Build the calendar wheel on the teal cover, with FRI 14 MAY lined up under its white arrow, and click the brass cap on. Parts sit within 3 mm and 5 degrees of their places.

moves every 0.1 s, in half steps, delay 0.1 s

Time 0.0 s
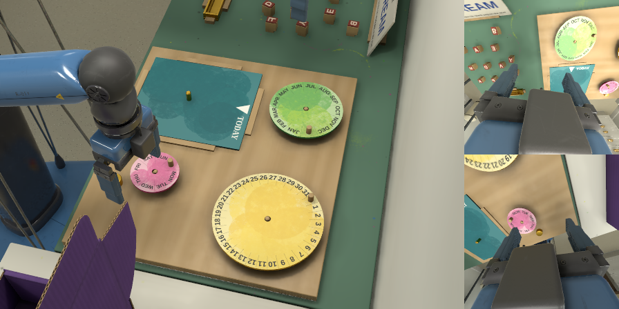C554 R454711397500600500450500413094e377666416 L531690478500600500450500413094e458656500

hold
B502501505
B507505519
B513510537
B518514551
B521516558
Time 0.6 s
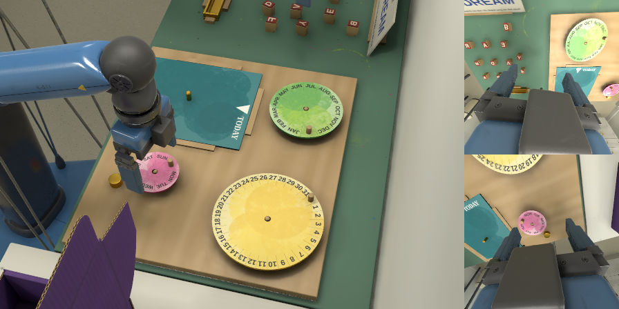C554 R467710406501600500459501409094e390666418 L535690494501600500459501409094e461656510

B522517559
B519515553
B514511541
B508506525
hold
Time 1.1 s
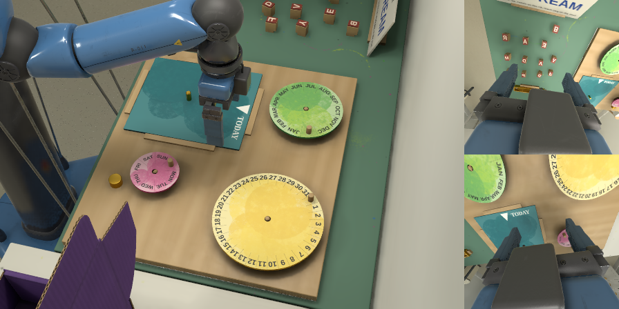C554 R491711427499600500475500403094e410666424 L543691525499600500475499403094e465656526

hold
hold
hold
hold
hold
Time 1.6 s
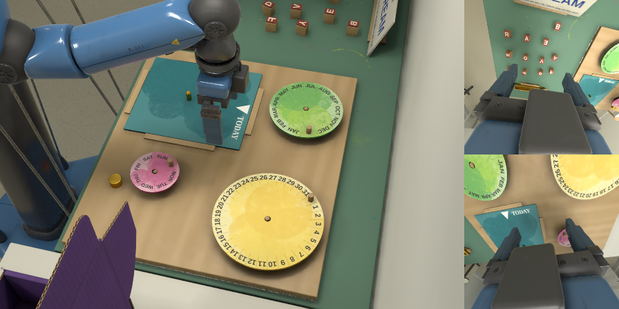C554 R490711427500600500476500403094e411666424 L541690525500600500476500403094e465656527

hold
hold
hold
hold
R509502491500508500460
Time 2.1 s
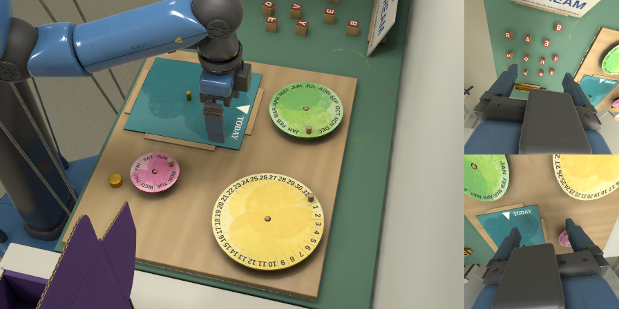C554 R490711427500600500476500403094e411666424 L542690526500600500476500403094e465656527

R521506484500516500460
R538512469500530500460
R555518452500544500500
R570520441500556500460
R575522434500562500460
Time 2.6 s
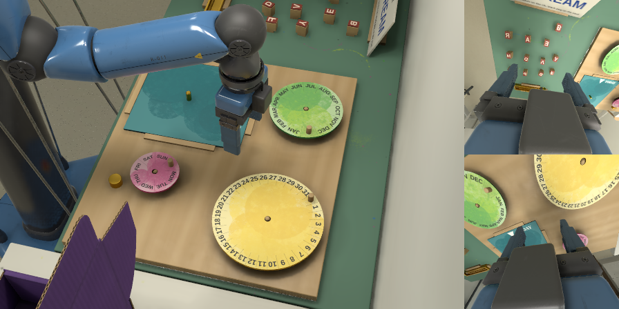C554 R500714418500600500450500414066e419664423 L542690526500600500476500403094e465656527

R578522430499564498469
R579522432499564498500
R571520440499558498500
R562518449499550498500
R544512462500536500500
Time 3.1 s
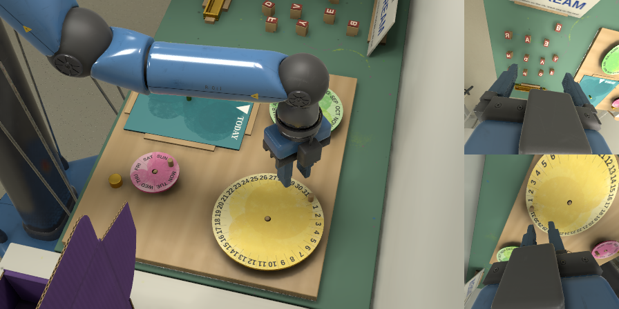C554 R521720400500600500410500456028e441654416 L542690526500600500476500403094e465656527

R525506477500520500500
R511502490499510498500
R502500499
R498500501 L498498501
hold
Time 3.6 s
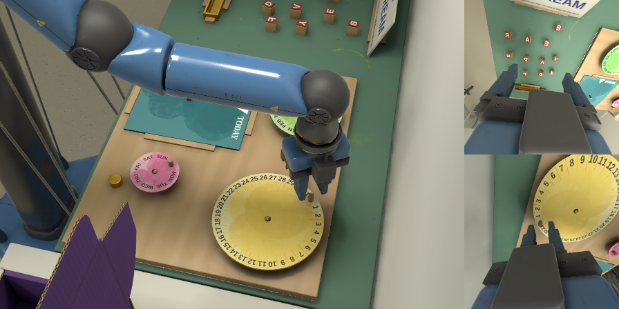C554 R526722396500600500405500470028e449648412 L542690526500600500476500403094e465656527

R500500500
hold
hold
hold
hold
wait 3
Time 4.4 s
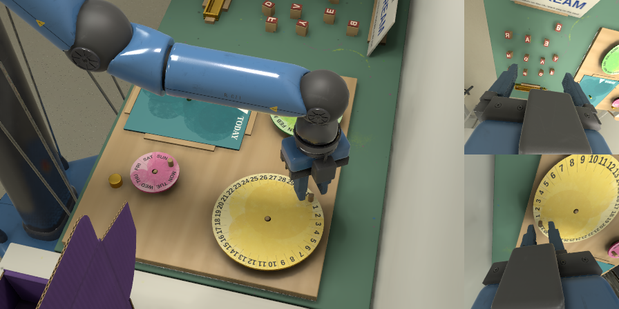C554 R526722396500600500405500470028e449648412 L542690526500600500476500403094e465656527

R501498502
hold
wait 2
R500512500
R501526502
R504532503
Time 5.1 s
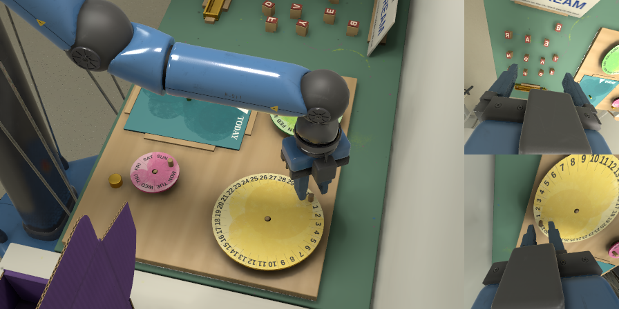C554 R526723396500600500405500470028e449648412 L542690526500600500476500403094e465656527

R504528503500500500472
R501518502
R500508500
hold
hold
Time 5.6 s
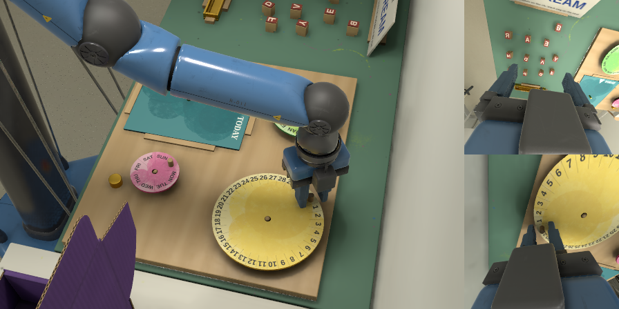C554 R527729396500600500405500470028e452646412 L542690526500600500476500403094e465656527

hold
hold
hold
hold
R498492501
R498480501500498500500
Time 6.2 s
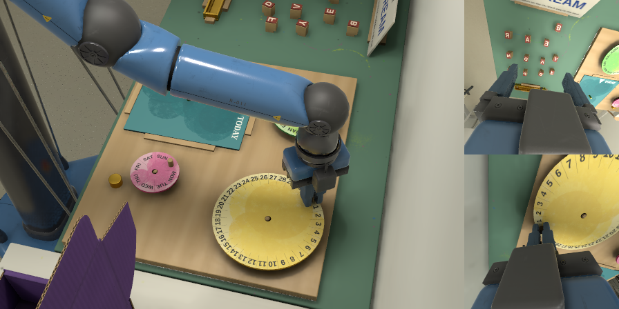C554 R527729396500600500405500470009e452646412 L542690526500600500476500403094e465656527

R494468505500496500500
R486464513498490501500
R469474532498474501500
R451486552500460500500
R433496569501446502500
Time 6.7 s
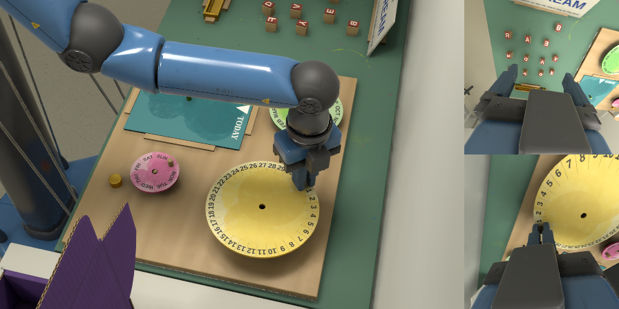C554 R522722402500600500410500456009e445651415 L542690526500600500476500403094e465656527

R423498580501438502500
R418500585500434500500
R416500585500434500500
R416500585501434502500
R420500584501434502500
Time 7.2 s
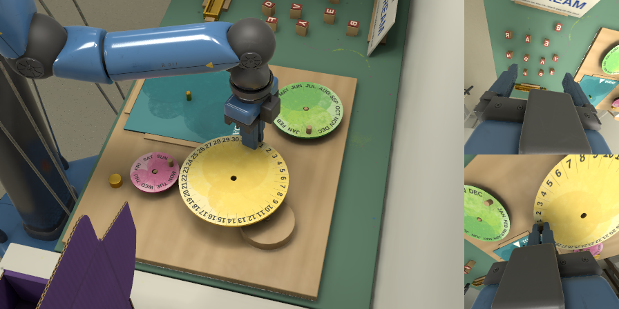C554 R500722424501600500452500412009e422663423 L542690526500600500476500403094e465656527

R419500586501434502500
R419500586501434502500
R420500584500434500500
R418502585500434500500
R419504586501434502500
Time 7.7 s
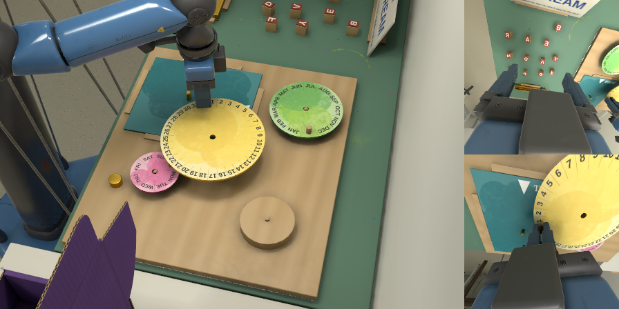C554 R478722448501600500514500401009e402667426 L542690526500600500476500403094e465656527

R421506586501434502500
R426514579500440500500
R436522570500448500500
R453518551501460502500
R472510531503476501500
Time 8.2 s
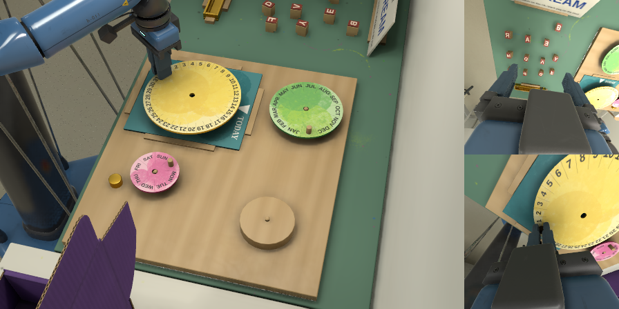C554 R457725469500600499566499425009e393667423 L542690526500600500476500403094e465656527

R488506517502490499500
R496504506500498500500
hold
hold
hold
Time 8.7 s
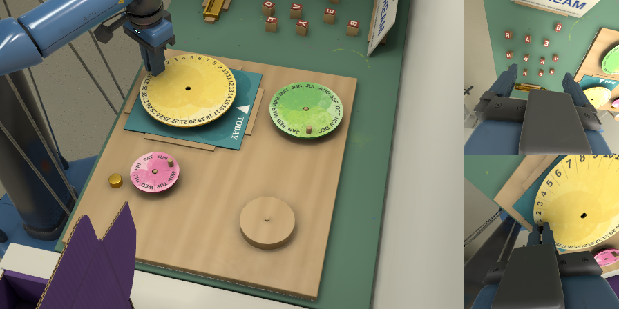C554 R455726472500600500571500430009e393667422 L542690526500600500476500403094e465656527

R499504498
R499508498
R499510498
R500510500
R500512500
R500518500
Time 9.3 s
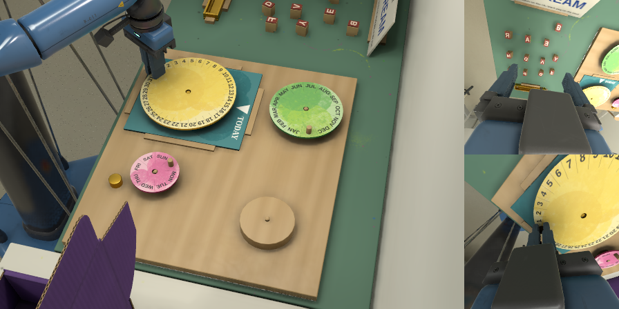C554 R455728472500600500571500430009e393667422 L542690526500600500476500403094e465656527

R500520500
R500518500
hold
hold
R500500500
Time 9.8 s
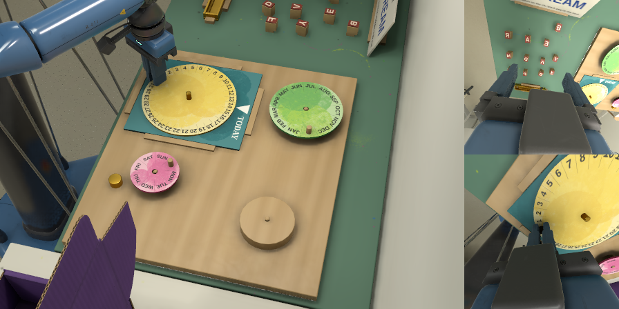C554 R455733472500600500571500430009e393667422 L542690526500600500476500403094e465656527

hold
R500500500500500500513
hold
hold
hold
hold
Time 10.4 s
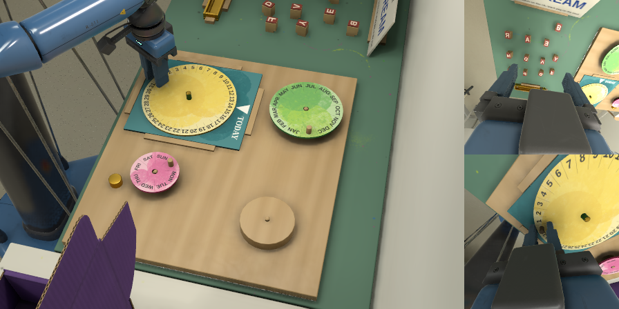C554 R455733472500600500571500430022e393667422 L542690526500600500476500403094e465656527

hold
R500488500
R500474500
R507458497
R517450490500500500506
R543460478
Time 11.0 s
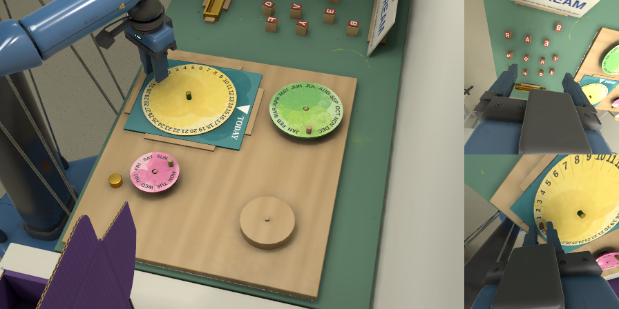C554 R456728472500600500571500430022e393667422 L542690526500600500476500403094e465656527

R570478465
R593492452
R605498446
R611500444
R611500444
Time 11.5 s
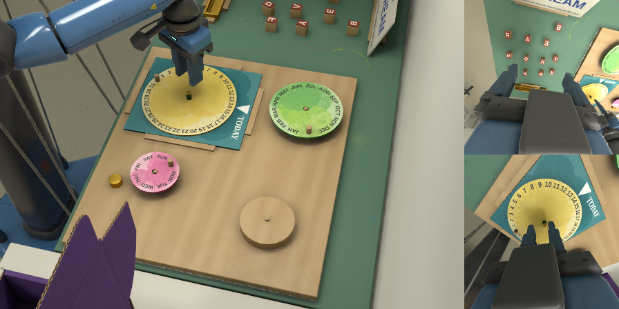C554 R476722461500600501571501430028e403667428 L542690526500600500476500403094e465656527

R610498442
R610498442
R611498444
R611498444
R605498446
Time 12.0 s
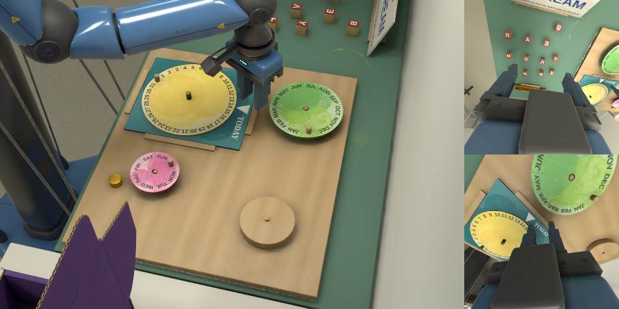C554 R506722445499600501571501430028e428661430 L542690526500600500476500403094e465656527

R593500452499498498500
R568498466
R540498481
R518500492
hold
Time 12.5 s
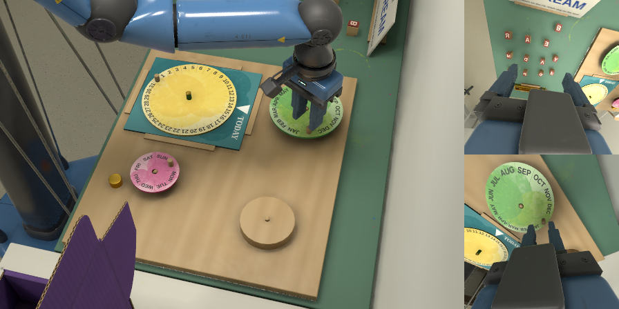C554 R528722434500600501572501430028e450649428 L542691526500600500476500403094e465656527

hold
hold
hold
hold
R500514500
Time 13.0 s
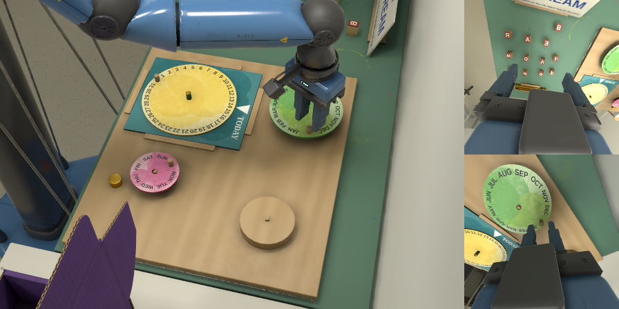C554 R529722433500600500572500430028e450648428 L542690526500600500476500403094e465656527

R498528501
R498532501
R498528501500500500472
R500518500
R500508500
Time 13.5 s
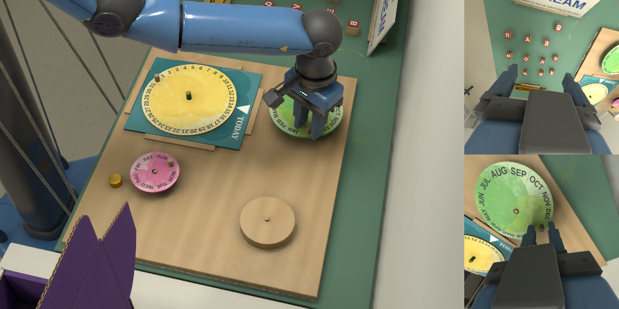C554 R528728433500600500572500430028e452647428 L542690526500600500476500403094e465656527

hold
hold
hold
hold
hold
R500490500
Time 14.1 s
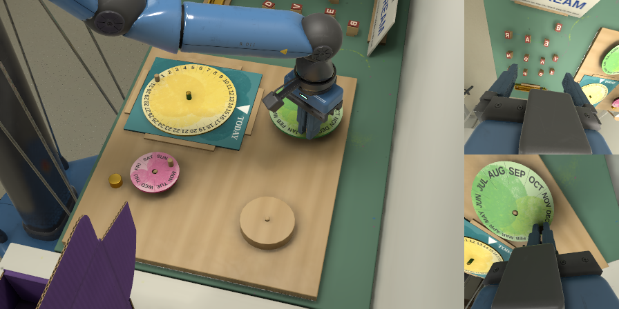C554 R529730433500600500572500430009e452646428 L542690526500600500476500403094e465656527

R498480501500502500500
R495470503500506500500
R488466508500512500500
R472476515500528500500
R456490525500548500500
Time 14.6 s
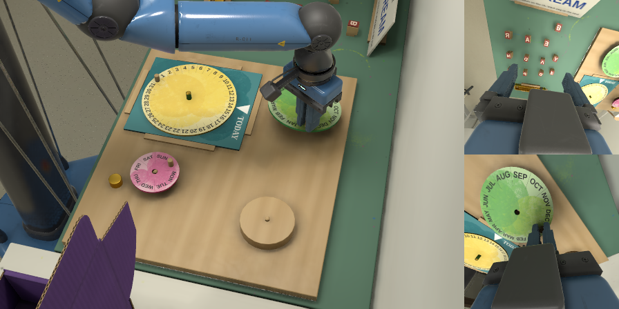C554 R527724434500600500568500427010e449649428 L542690526500600500476500403094e465656527

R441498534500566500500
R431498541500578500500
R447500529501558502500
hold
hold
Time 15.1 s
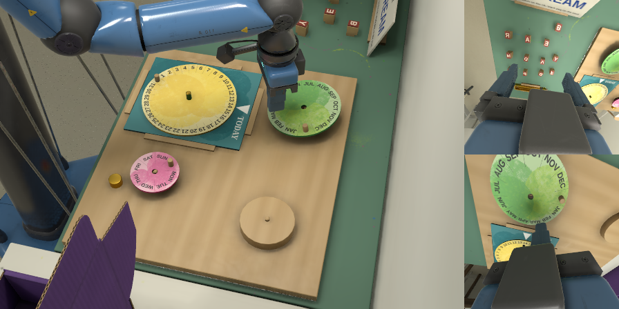C554 R513722443500600500519500402000e434658430 L542690526500600500476500403094e465656527

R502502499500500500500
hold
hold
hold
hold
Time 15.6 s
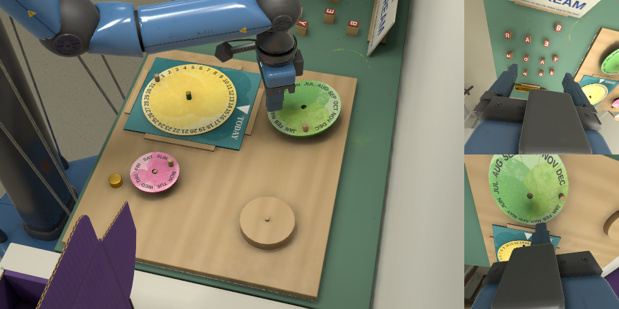C554 R513723443500600500517500401000e434658430 L542690526500600500476500403094e465656527

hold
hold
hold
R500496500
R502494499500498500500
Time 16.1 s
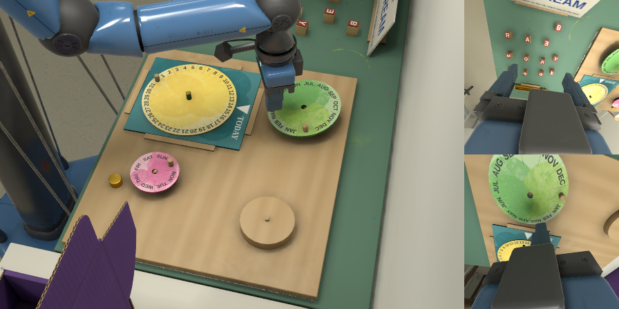C554 R513722443500600500517500401000e434658430 L542690526500600500476500403094e465656527

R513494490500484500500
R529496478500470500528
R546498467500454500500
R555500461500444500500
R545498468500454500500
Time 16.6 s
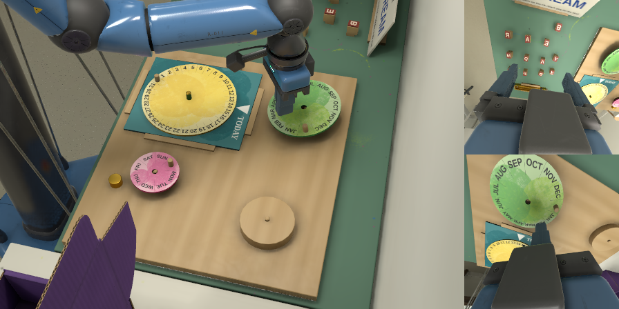C554 R519721438500600500539500408000e440655429 L541690526500600500476500403094e465656527

R527498478500470500500
R513498490
R504500498499496498500
R498500501
hold
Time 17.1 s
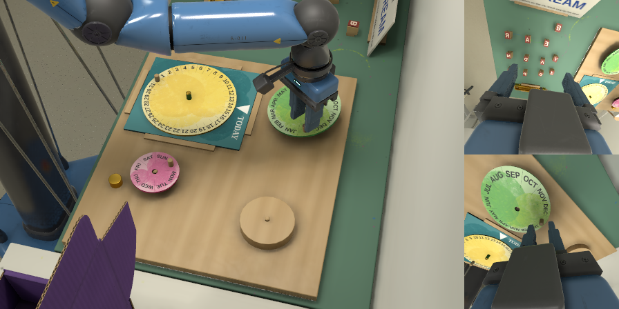C554 R526722433500600500560500420028e447651427 L542690526500600500476500403094e465656527

hold
hold
hold
R500502500500500491500
R500504500500500480500
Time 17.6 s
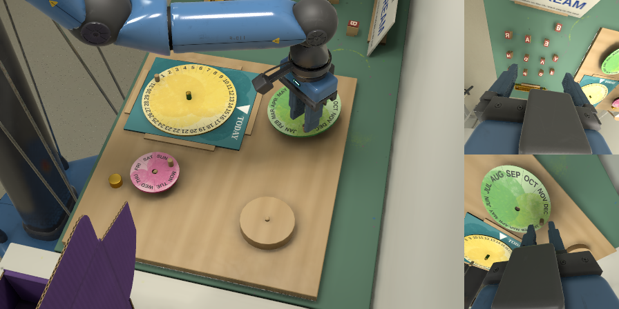C554 R526722433501600500561499420028e445652427 L542690526500600500476500403094e465656527

R501514502501500478500
R503524501500500480500
R504526500501500488500
R504522500500500496472
R504514500
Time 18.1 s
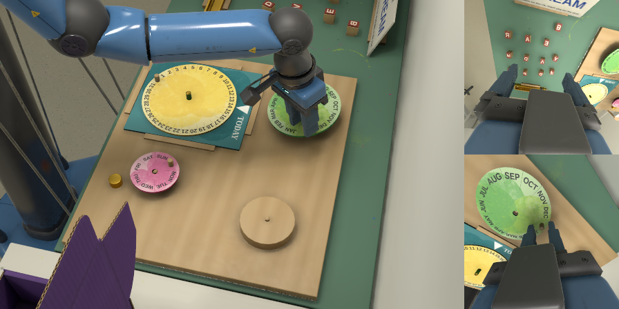C554 R526726433516599500560490420028e438656427 L541690526500600500476500403094e465656527

R503508501
hold
hold
hold
hold
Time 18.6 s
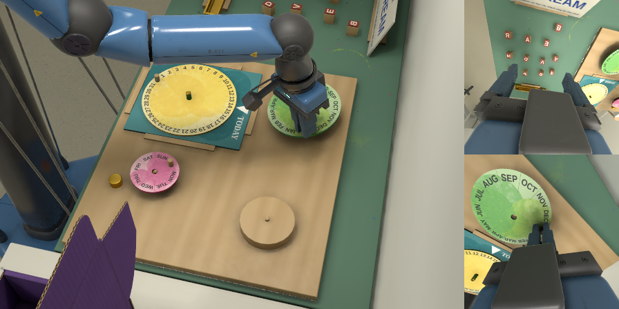C554 R527728433517599500560490420009e439656427 L542690526500600500476500403094e465656527

hold
hold
hold
R499490498
R497480499
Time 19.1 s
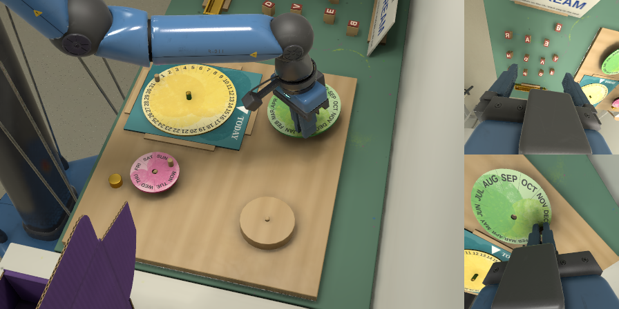C554 R527728433517599500560490420009e439656427 L542690526500600500476500403094e465656527

R498472501500502500500
R497472504501504502500
R485482509504516503500
R471492518505534502500
R452498529508556503500
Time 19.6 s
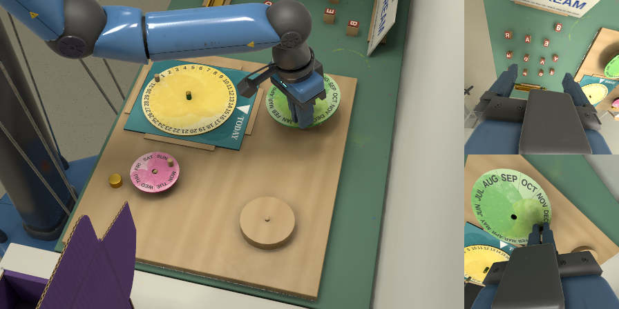C554 R524722435516599500548492413009e435658428 L542690526500600500476500403094e465656527

R435500539511572504500
R424500545511582506500
R422498545511586506500
R425500546511588506500
R425502546511588506500
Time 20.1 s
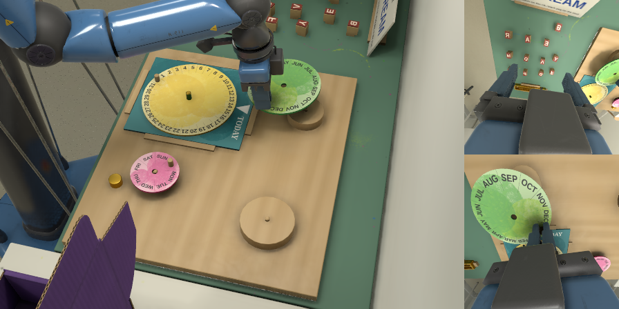C554 R506722446512599499481501402009e422663429 L542690526500600500476500403094e465656527

R425500546510586507500
R424500545510588507500
R424500545507588506500
R425500546505588506500
R425500546505588506500
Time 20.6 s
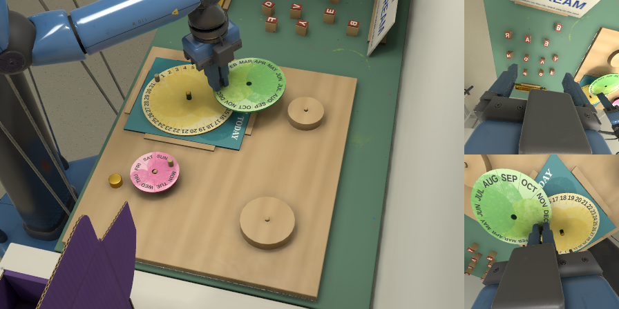C554 R485722459506600499414505449009e408666429 L542690526500600500476500403094e465656527

R426504545504586505500
R429514542504582505500
R436520537503574505500
R455516526502554504500
R473510517501534502500
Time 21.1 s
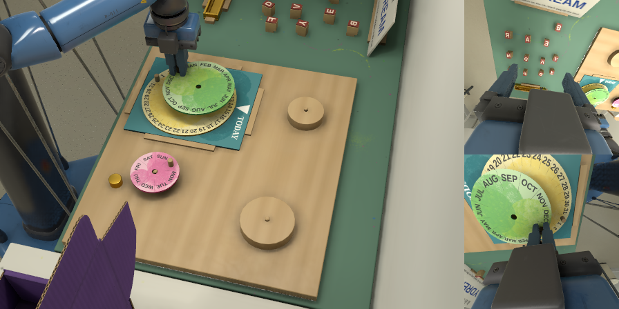C554 R466726471501600499402501522009e399667427 L542690526500600500476500403094e465656527

R488506508501516502500
hold
hold
R500500500
hold
hold
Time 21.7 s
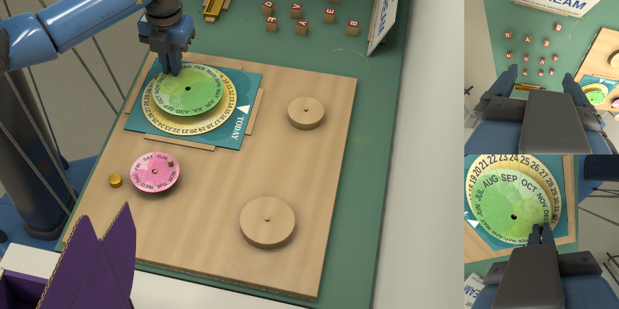C554 R463727472500600500405500532009e398667426 L542690526500600500476500403094e465656527

R500502500
R502506499
R502510499
R499510498
R497510499
R498514501
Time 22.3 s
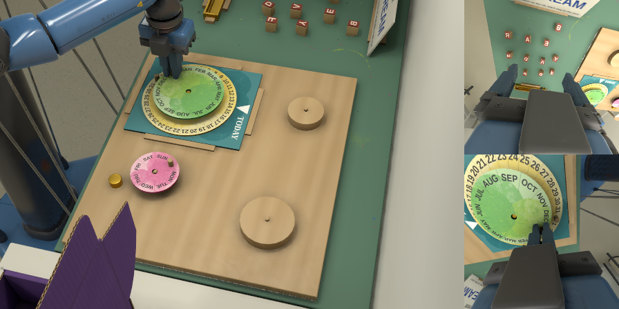C554 R464729472500600500405500532009e398667426 L542690526500600500476500403094e465656527

R500516500
R500514500
hold
hold
R500500500
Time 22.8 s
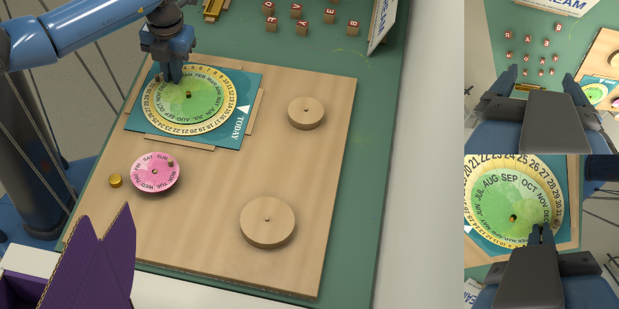C554 R463732472500600500405500532009e398667426 L542690526500600500476500403094e465656527

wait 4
R499500498
hold
hold
hold
R500500500500500500513
hold
hold
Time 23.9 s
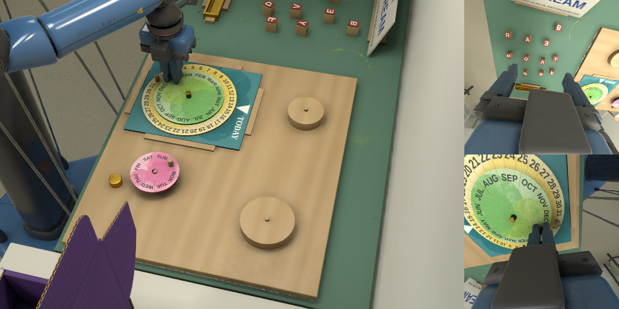C554 R463733472500600500405500532009e398667426 L542690526500600500476500403094e465656527

hold
R500500500
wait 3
R500488500
R499474498
R500460491500498500500
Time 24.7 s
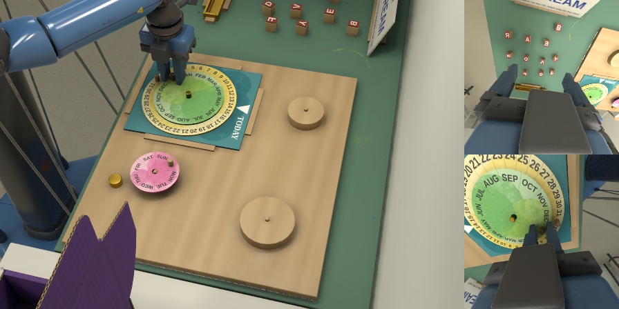C554 R464731472500600500405500532022e398667426 L542690526500600500476500403094e465656527

R500454480500492500506
R502466453500480500500
R504482423498468501500
R505492396498458501500
R506498380500452500500
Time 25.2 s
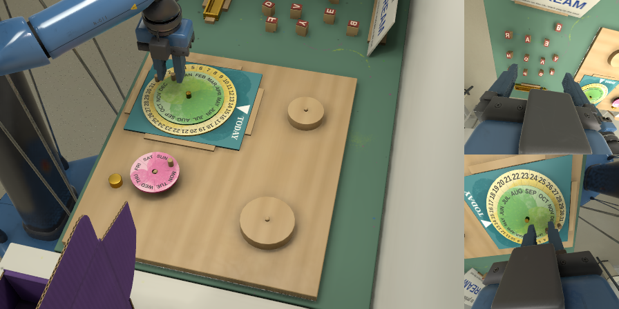C554 R464722459500600500401500514028e391667422 L542690526500600500476500403094e465656527

R506500376500450500500
R506500376499450498500
R505500383497452499500
R506500395497458499500
R505498425498470501500
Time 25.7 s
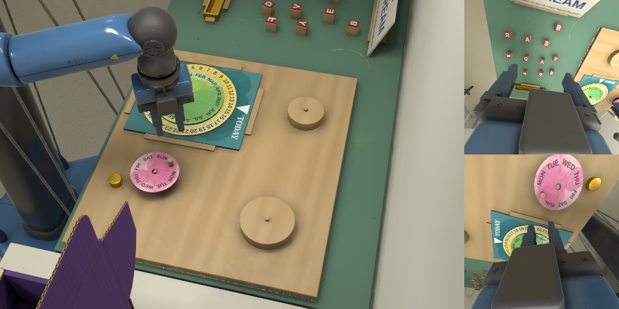C554 R465722428500600501404500472028e385667423 L542690526500600500476500403094e465656527

R504500452498480501500
R502502477497490499500
hold
R500500500
R500500500
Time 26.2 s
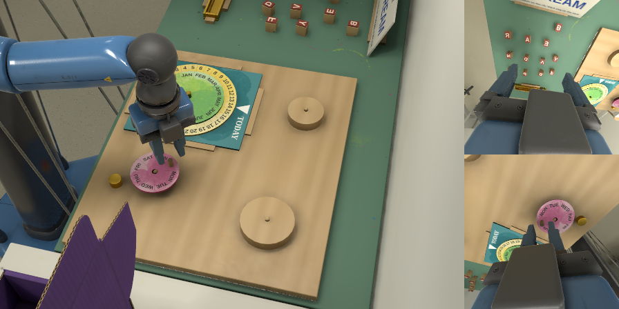C554 R466722416500600500410500456028e386667425 L542690526500600500476500403094e465656527

hold
hold
R500512500
R500526500
R497530499
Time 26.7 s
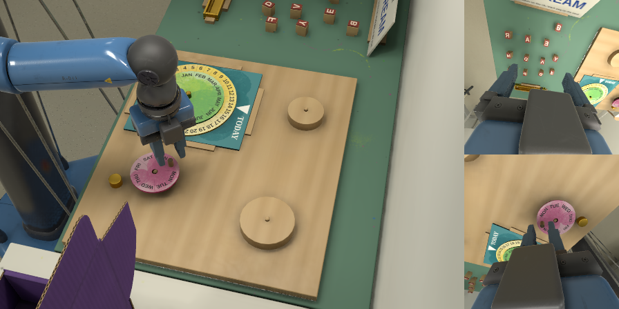C554 R466724416500600500410500456028e386667425 L542690526500600500476500403094e465656527

R497526499500500500472
R498518501
R500508500
hold
R500500500
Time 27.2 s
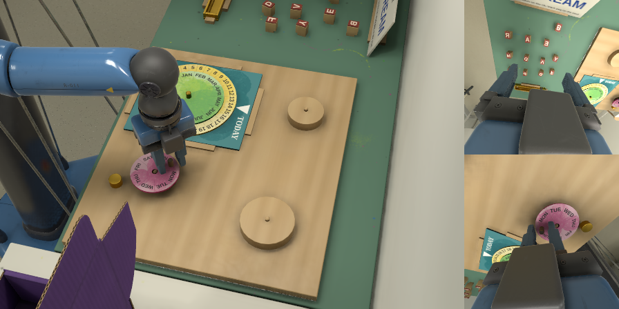C554 R466730416500600500410500456028e386667425 L542690526500600500476500403094e465656527

hold
hold
hold
hold
hold
R500490500
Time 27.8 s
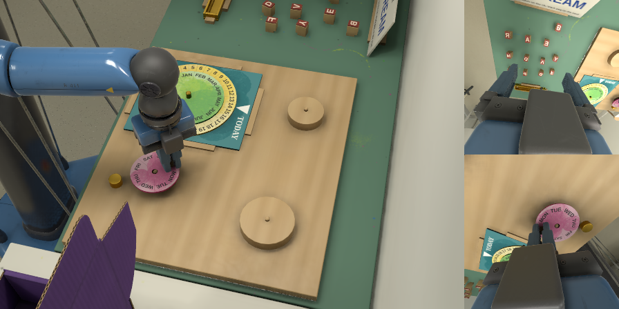C554 R466730416500600500410500456008e386667425 L542690526500600500476500403094e465656527

R500482500
R499478503500496500500
R498478505500488500500
R499486512500472500500
R500494520500454500500
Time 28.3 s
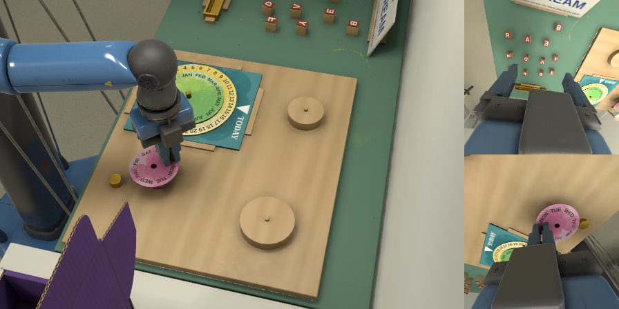C554 R466725417500600500412500452008e386667425 L542690526500600500476500403094e465656527

R500498529500436500500
R500500533501422502500
R499500536501418502500
R499500536502416499500
R499500536502414499500
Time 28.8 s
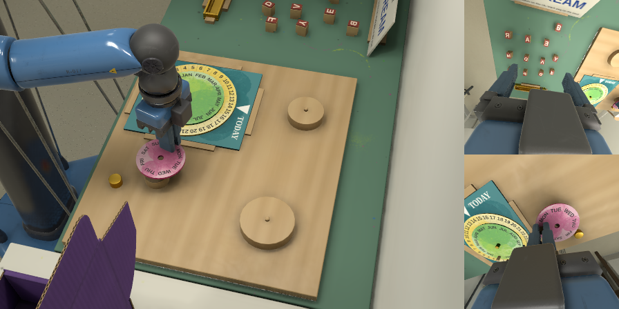C554 R466725426500600500465500406008e386667424 L542690526500600500476500403094e465656527

R499500536500416500500
R499500536500416500500
R499498536500414500500
R499498536500416500500
R497500537500416500500
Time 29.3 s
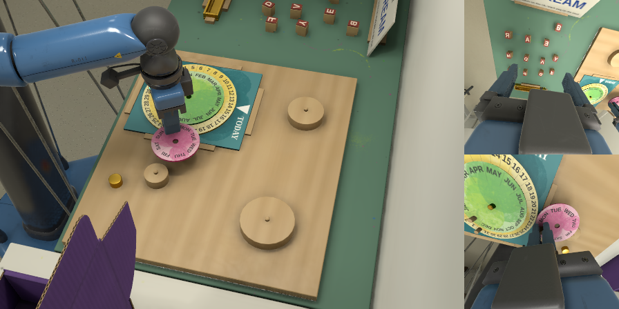C554 R465725435500600500538500407008e386667423 L542690526500600500476500403094e465656527

R497500537501416502500
R499500536501416502500
R499500536502416499500
R499500536502414499500
R499504536500414500500
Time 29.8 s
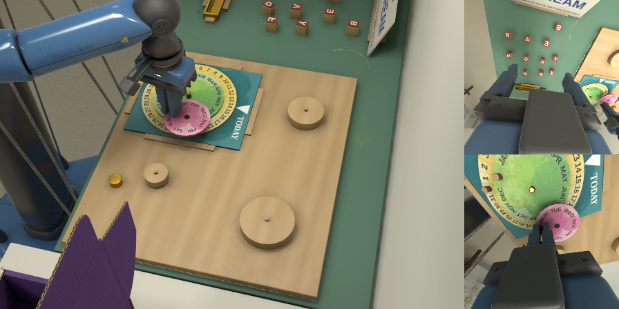C554 R465725445500600500593500464008e388667422 L542690526500600500476500403094e465656527

R499508536500416500500
R498508534500422500500
R498504529500432500500
R499502521502450499500
R499500512502470499500
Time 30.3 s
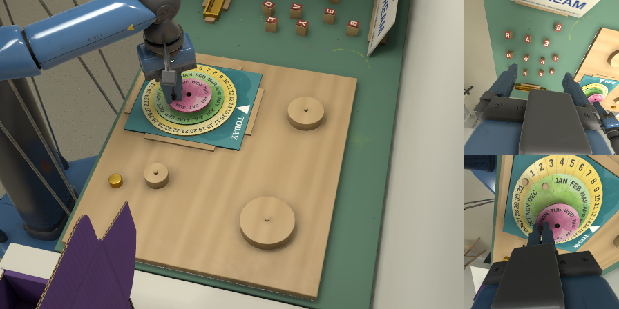C554 R465726454500600499592500539008e392667422 L542690526500600500476500403094e465656527

R500500504500486500500
R501500502
R500502500
hold
hold
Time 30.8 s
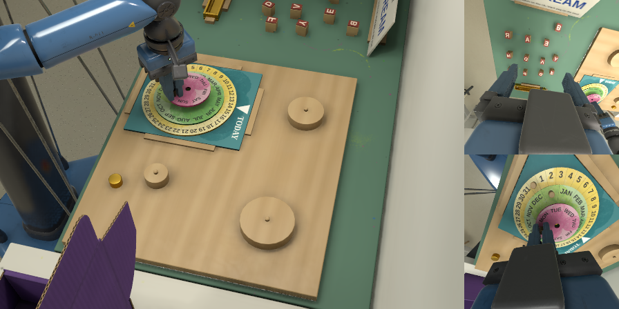C554 R465727456500600500586500552008e392667423 L542690526500600500476500403094e465656527

hold
R500502500
R498506501
R498508501
R500510500
R500510500
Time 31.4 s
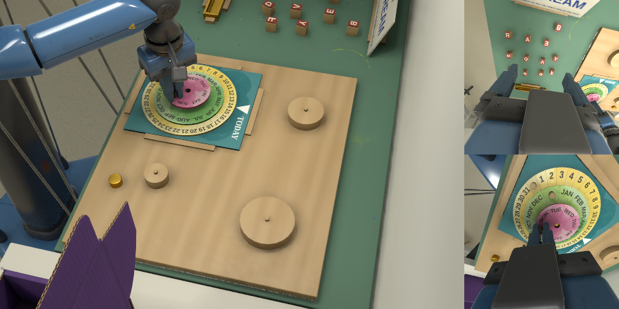C554 R465728456500600500586500551008e392667423 L542690526500600500476500403094e465656527

R500510500
R500510500
R500508500
hold
hold
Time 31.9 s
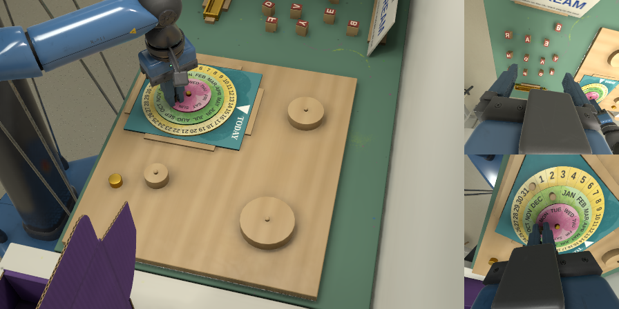C554 R465731456500600500586500551008e392667423 L542690526500600500476500403094e465656527

hold
R500500500500500500513
hold
hold
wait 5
R498490501
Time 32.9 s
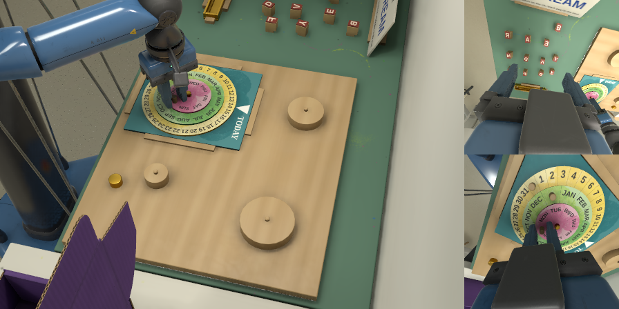C554 R465731456500600500586500551021e392667423 L542690526500600500476500403094e465656527

R497478499
R497474495500504500500
R494476487500508500520
R483484468500520500500
R469494444500534500500
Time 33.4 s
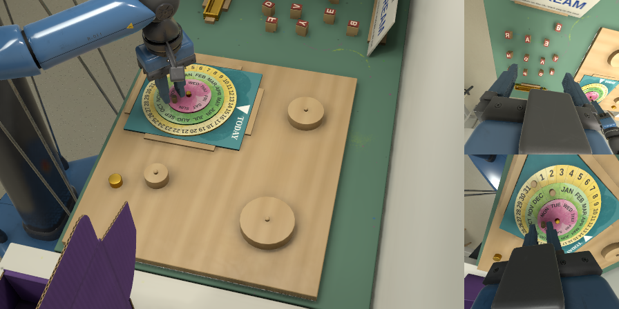C554 R464726455500600500587500549021e391667422 L542690526500600500476500403094e465656527

R456500419500546500500
R447500401500556500500
R442500395500562500500
R443500397498562501500
R448498403498558501500
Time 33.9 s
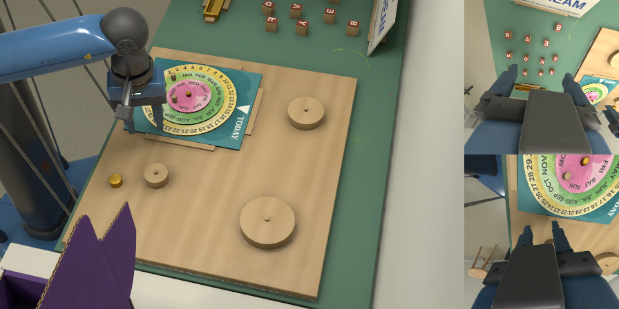C554 R452725432500600501600500504041e372664421 L542690525500600500476500403094e465656527

R453498414498554501500
R466500436498540501500
R480502461498522501500
R492502479497510499500
hold
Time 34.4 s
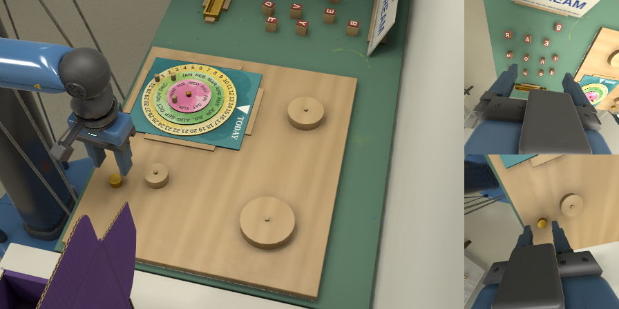C554 R441725412500600501593501463041e364661432 L542690526500600500476500403094e465656527

R499500498
hold
hold
R500518500
R500536500
R500542500
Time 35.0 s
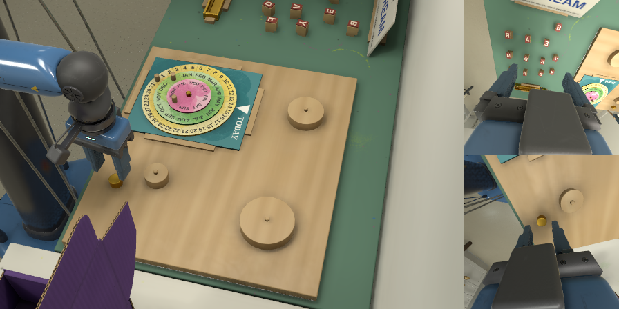C554 R440728411500600500592500462041e364661433 L542690526500600500476500403094e465656527

R500538500500500500460
R499524498500500500460
R500510500500500500460
R500502500
R500500500500500500469
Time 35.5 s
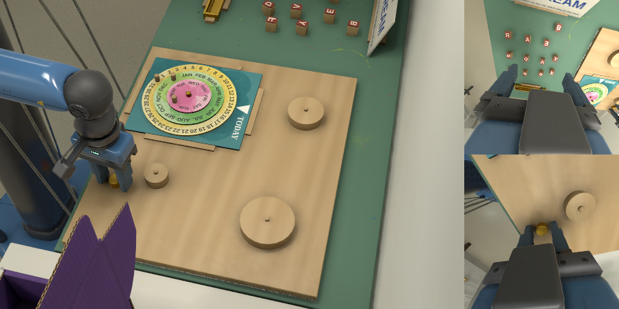C554 R440735411500600500592500462031e365662432 L542690526500600500476500403094e465656527

hold
hold
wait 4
R500488500
R500476500
R501464502
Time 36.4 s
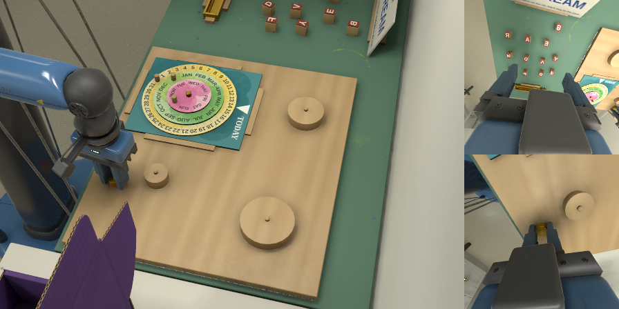C554 R440734411500600500592500462022e364662432 L542690526500600500476500403094e465656527

R504456509
R517464527
R532478549500502500500
R547490573500504500500
R558498592502504499500
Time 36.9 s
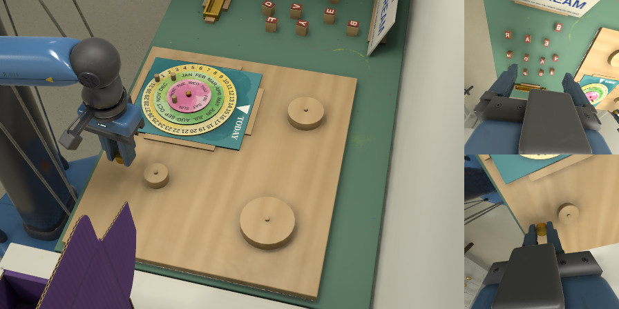C554 R445725419500600499592500460022e365662428 L541690526500600500476500403094e465656527

R565502602502504499500
R566502604503506501500
R567500606503506501500
R564498603502504499500
R554500587502504499500
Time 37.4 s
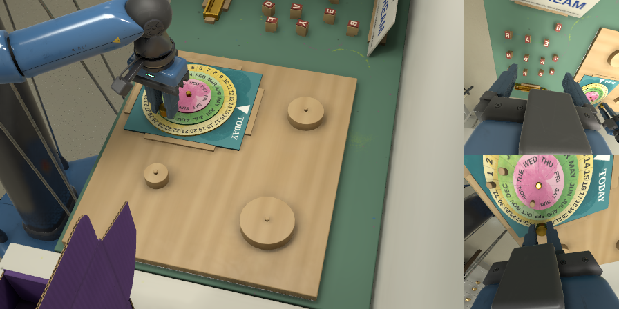C554 R465725450500600499590500456022e390667422 L542690526500600500476500403094e465656527

R543504568
R525510539500502500500
R510512517
R503508505
R500504500502500499500
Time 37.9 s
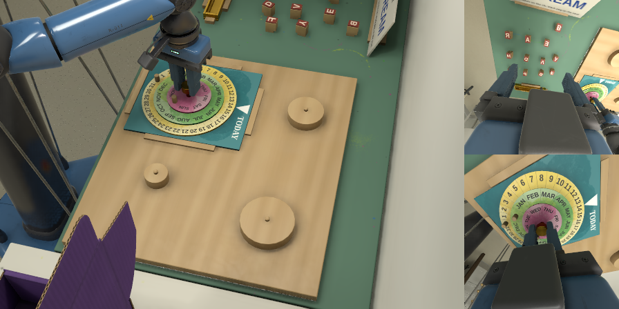C554 R472727460500600499589500455022e399667426 L542690526500600500476500403094e465656527

hold
R500500500
hold
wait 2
R500502500
R500506500
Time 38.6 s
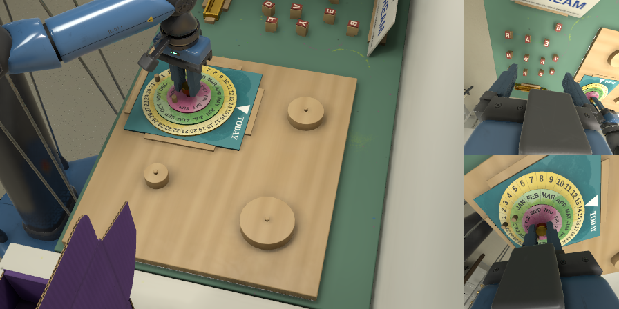C554 R472728460500600500589500455022e399667426 L542690526500600500476500403094e465656527

R500508500
R500508500
R500510500
R500512500
R500510500
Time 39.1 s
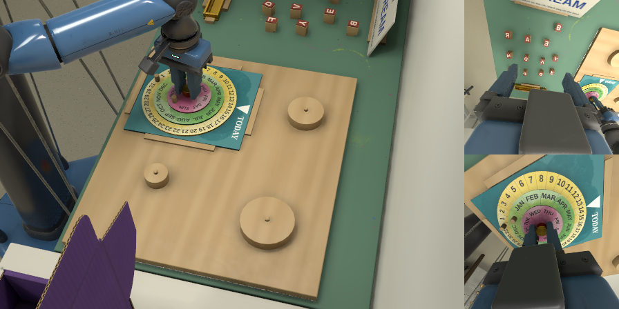C554 R472730460500600500589500455022e399667426 L542690526500600500476500403094e465656527

R500510500
R500512500
R500514500
hold
hold
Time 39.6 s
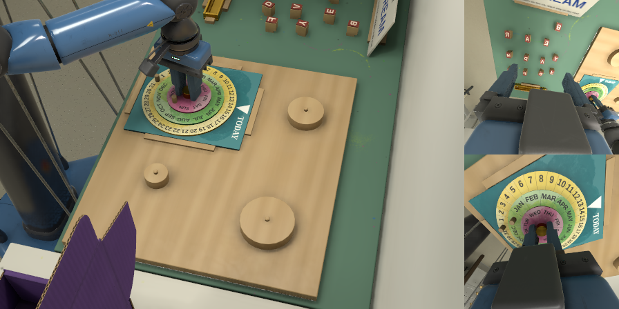C554 R472731460501600500589500454023e400667426 L541690526500600500476500403094e465655527

hold
R499508498
R499502498
hold
R500500500500500500510
R500500500500500500508
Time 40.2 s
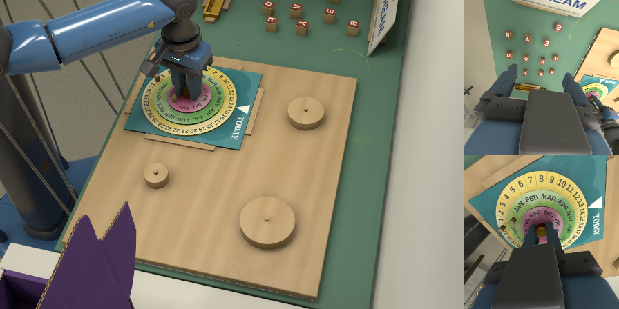C554 R472731460500600500589500455022e399667426 L542690526500600500476500403094e465656527

hold
hold
hold
hold
hold
R500492500
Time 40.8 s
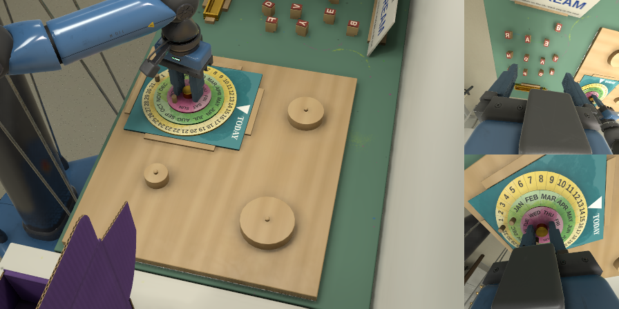C554 R472731460500600500589500455030e399667426 L542690526500600500476500403094e465656527

R500484500
R498480501
R498482501
R500488500
hold
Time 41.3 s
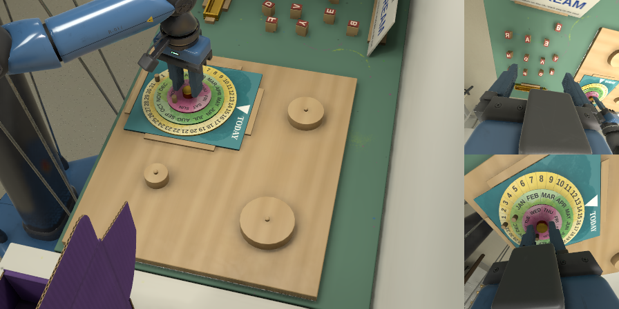C554 R472727460500600500589500455030e399667426 L542690526500600500476500403094e465656527

hold
R500500500500500500470
hold
hold
hold
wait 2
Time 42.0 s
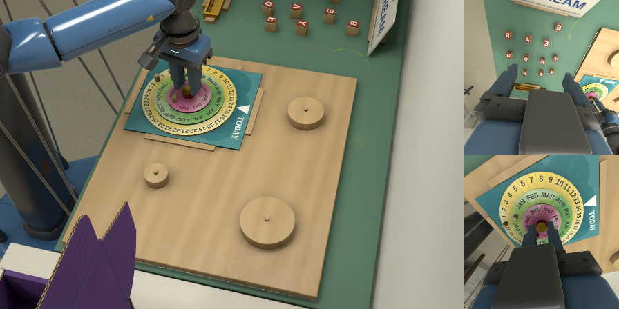C554 R472727460500600500589500455018e399667426 L542690526500600500476500403094e465656527

hold
hold
R500502500
R500506500
R500508500
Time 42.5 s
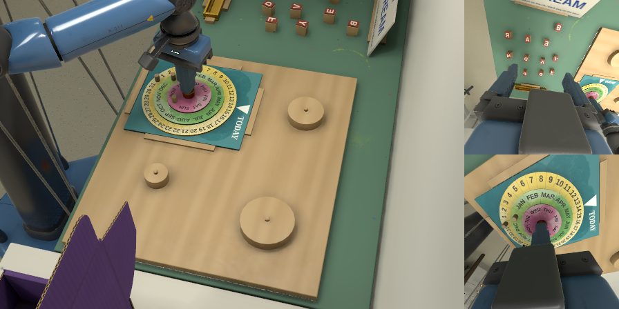C554 R472727460500600500589500455000e399667426 L542690526500600500476500403094e465656527

R500512500
R500518500
R500524500
R500528500
R500528500
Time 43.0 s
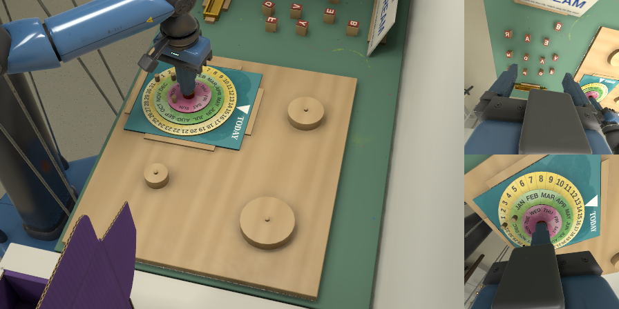C554 R472728460501600500589499455000e400667426 L541690525500600500476500403094e465655527

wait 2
R500514500
R500502500
R500490500
R497476499500500500540
R487454495500500500540
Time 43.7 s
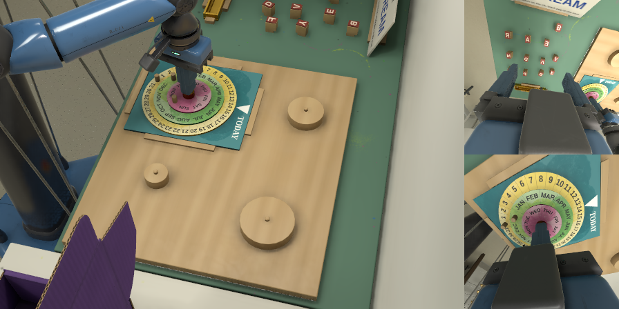C554 R472727460500600500589500455000e399667426 L542691526500600500476500403094e465656527

R473436489500500500540
R455430479500500500540
R448434474500500500540
R460452481500500500540
R478470490500500500532
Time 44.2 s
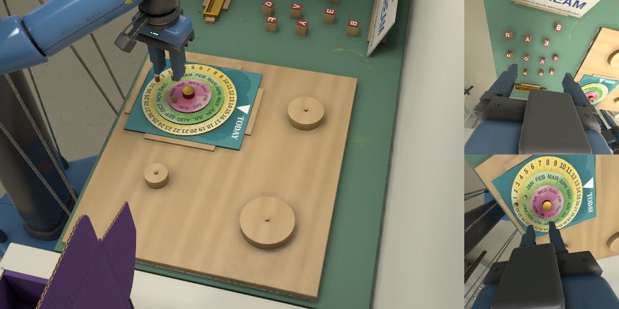C554 R462710456501600500589500455045e390667422 L541690526500600500476500403094e465656527

R492486497
R497498499499500503500
R500500500
hold
hold
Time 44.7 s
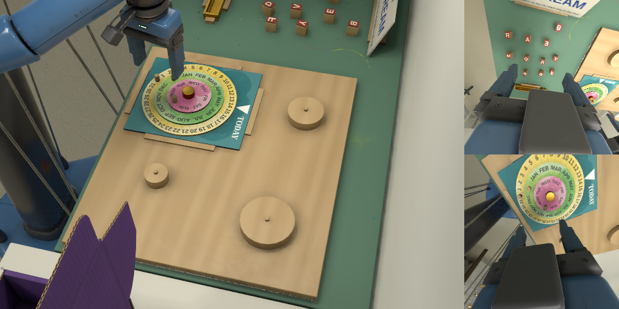C554 R460707455500600500589500455069e390667422 L542690526500600500476500403094e465656527

hold
hold
hold
hold
hold
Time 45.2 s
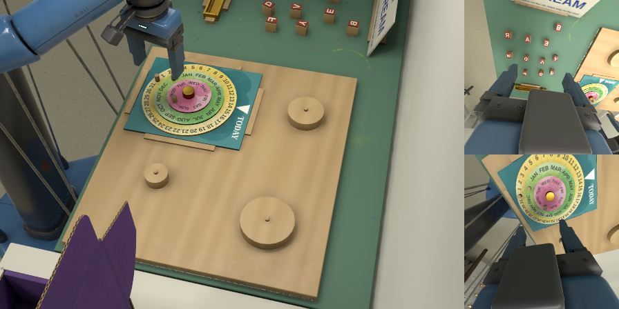C554 R460707455500600500589500455069e390667422 L542690526500600500476500403094e465656527

hold
hold
hold
hold
hold
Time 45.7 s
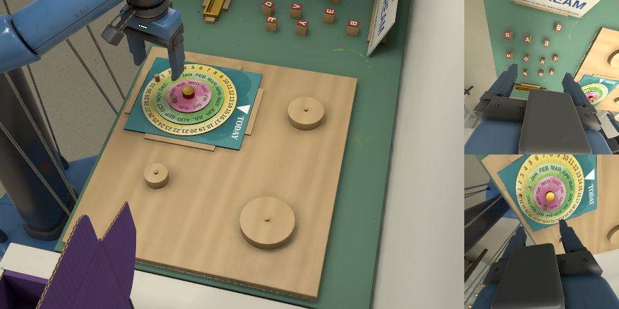C554 R461707455500600500589500455069e390667422 L542690526500600500476500403094e465656527

done
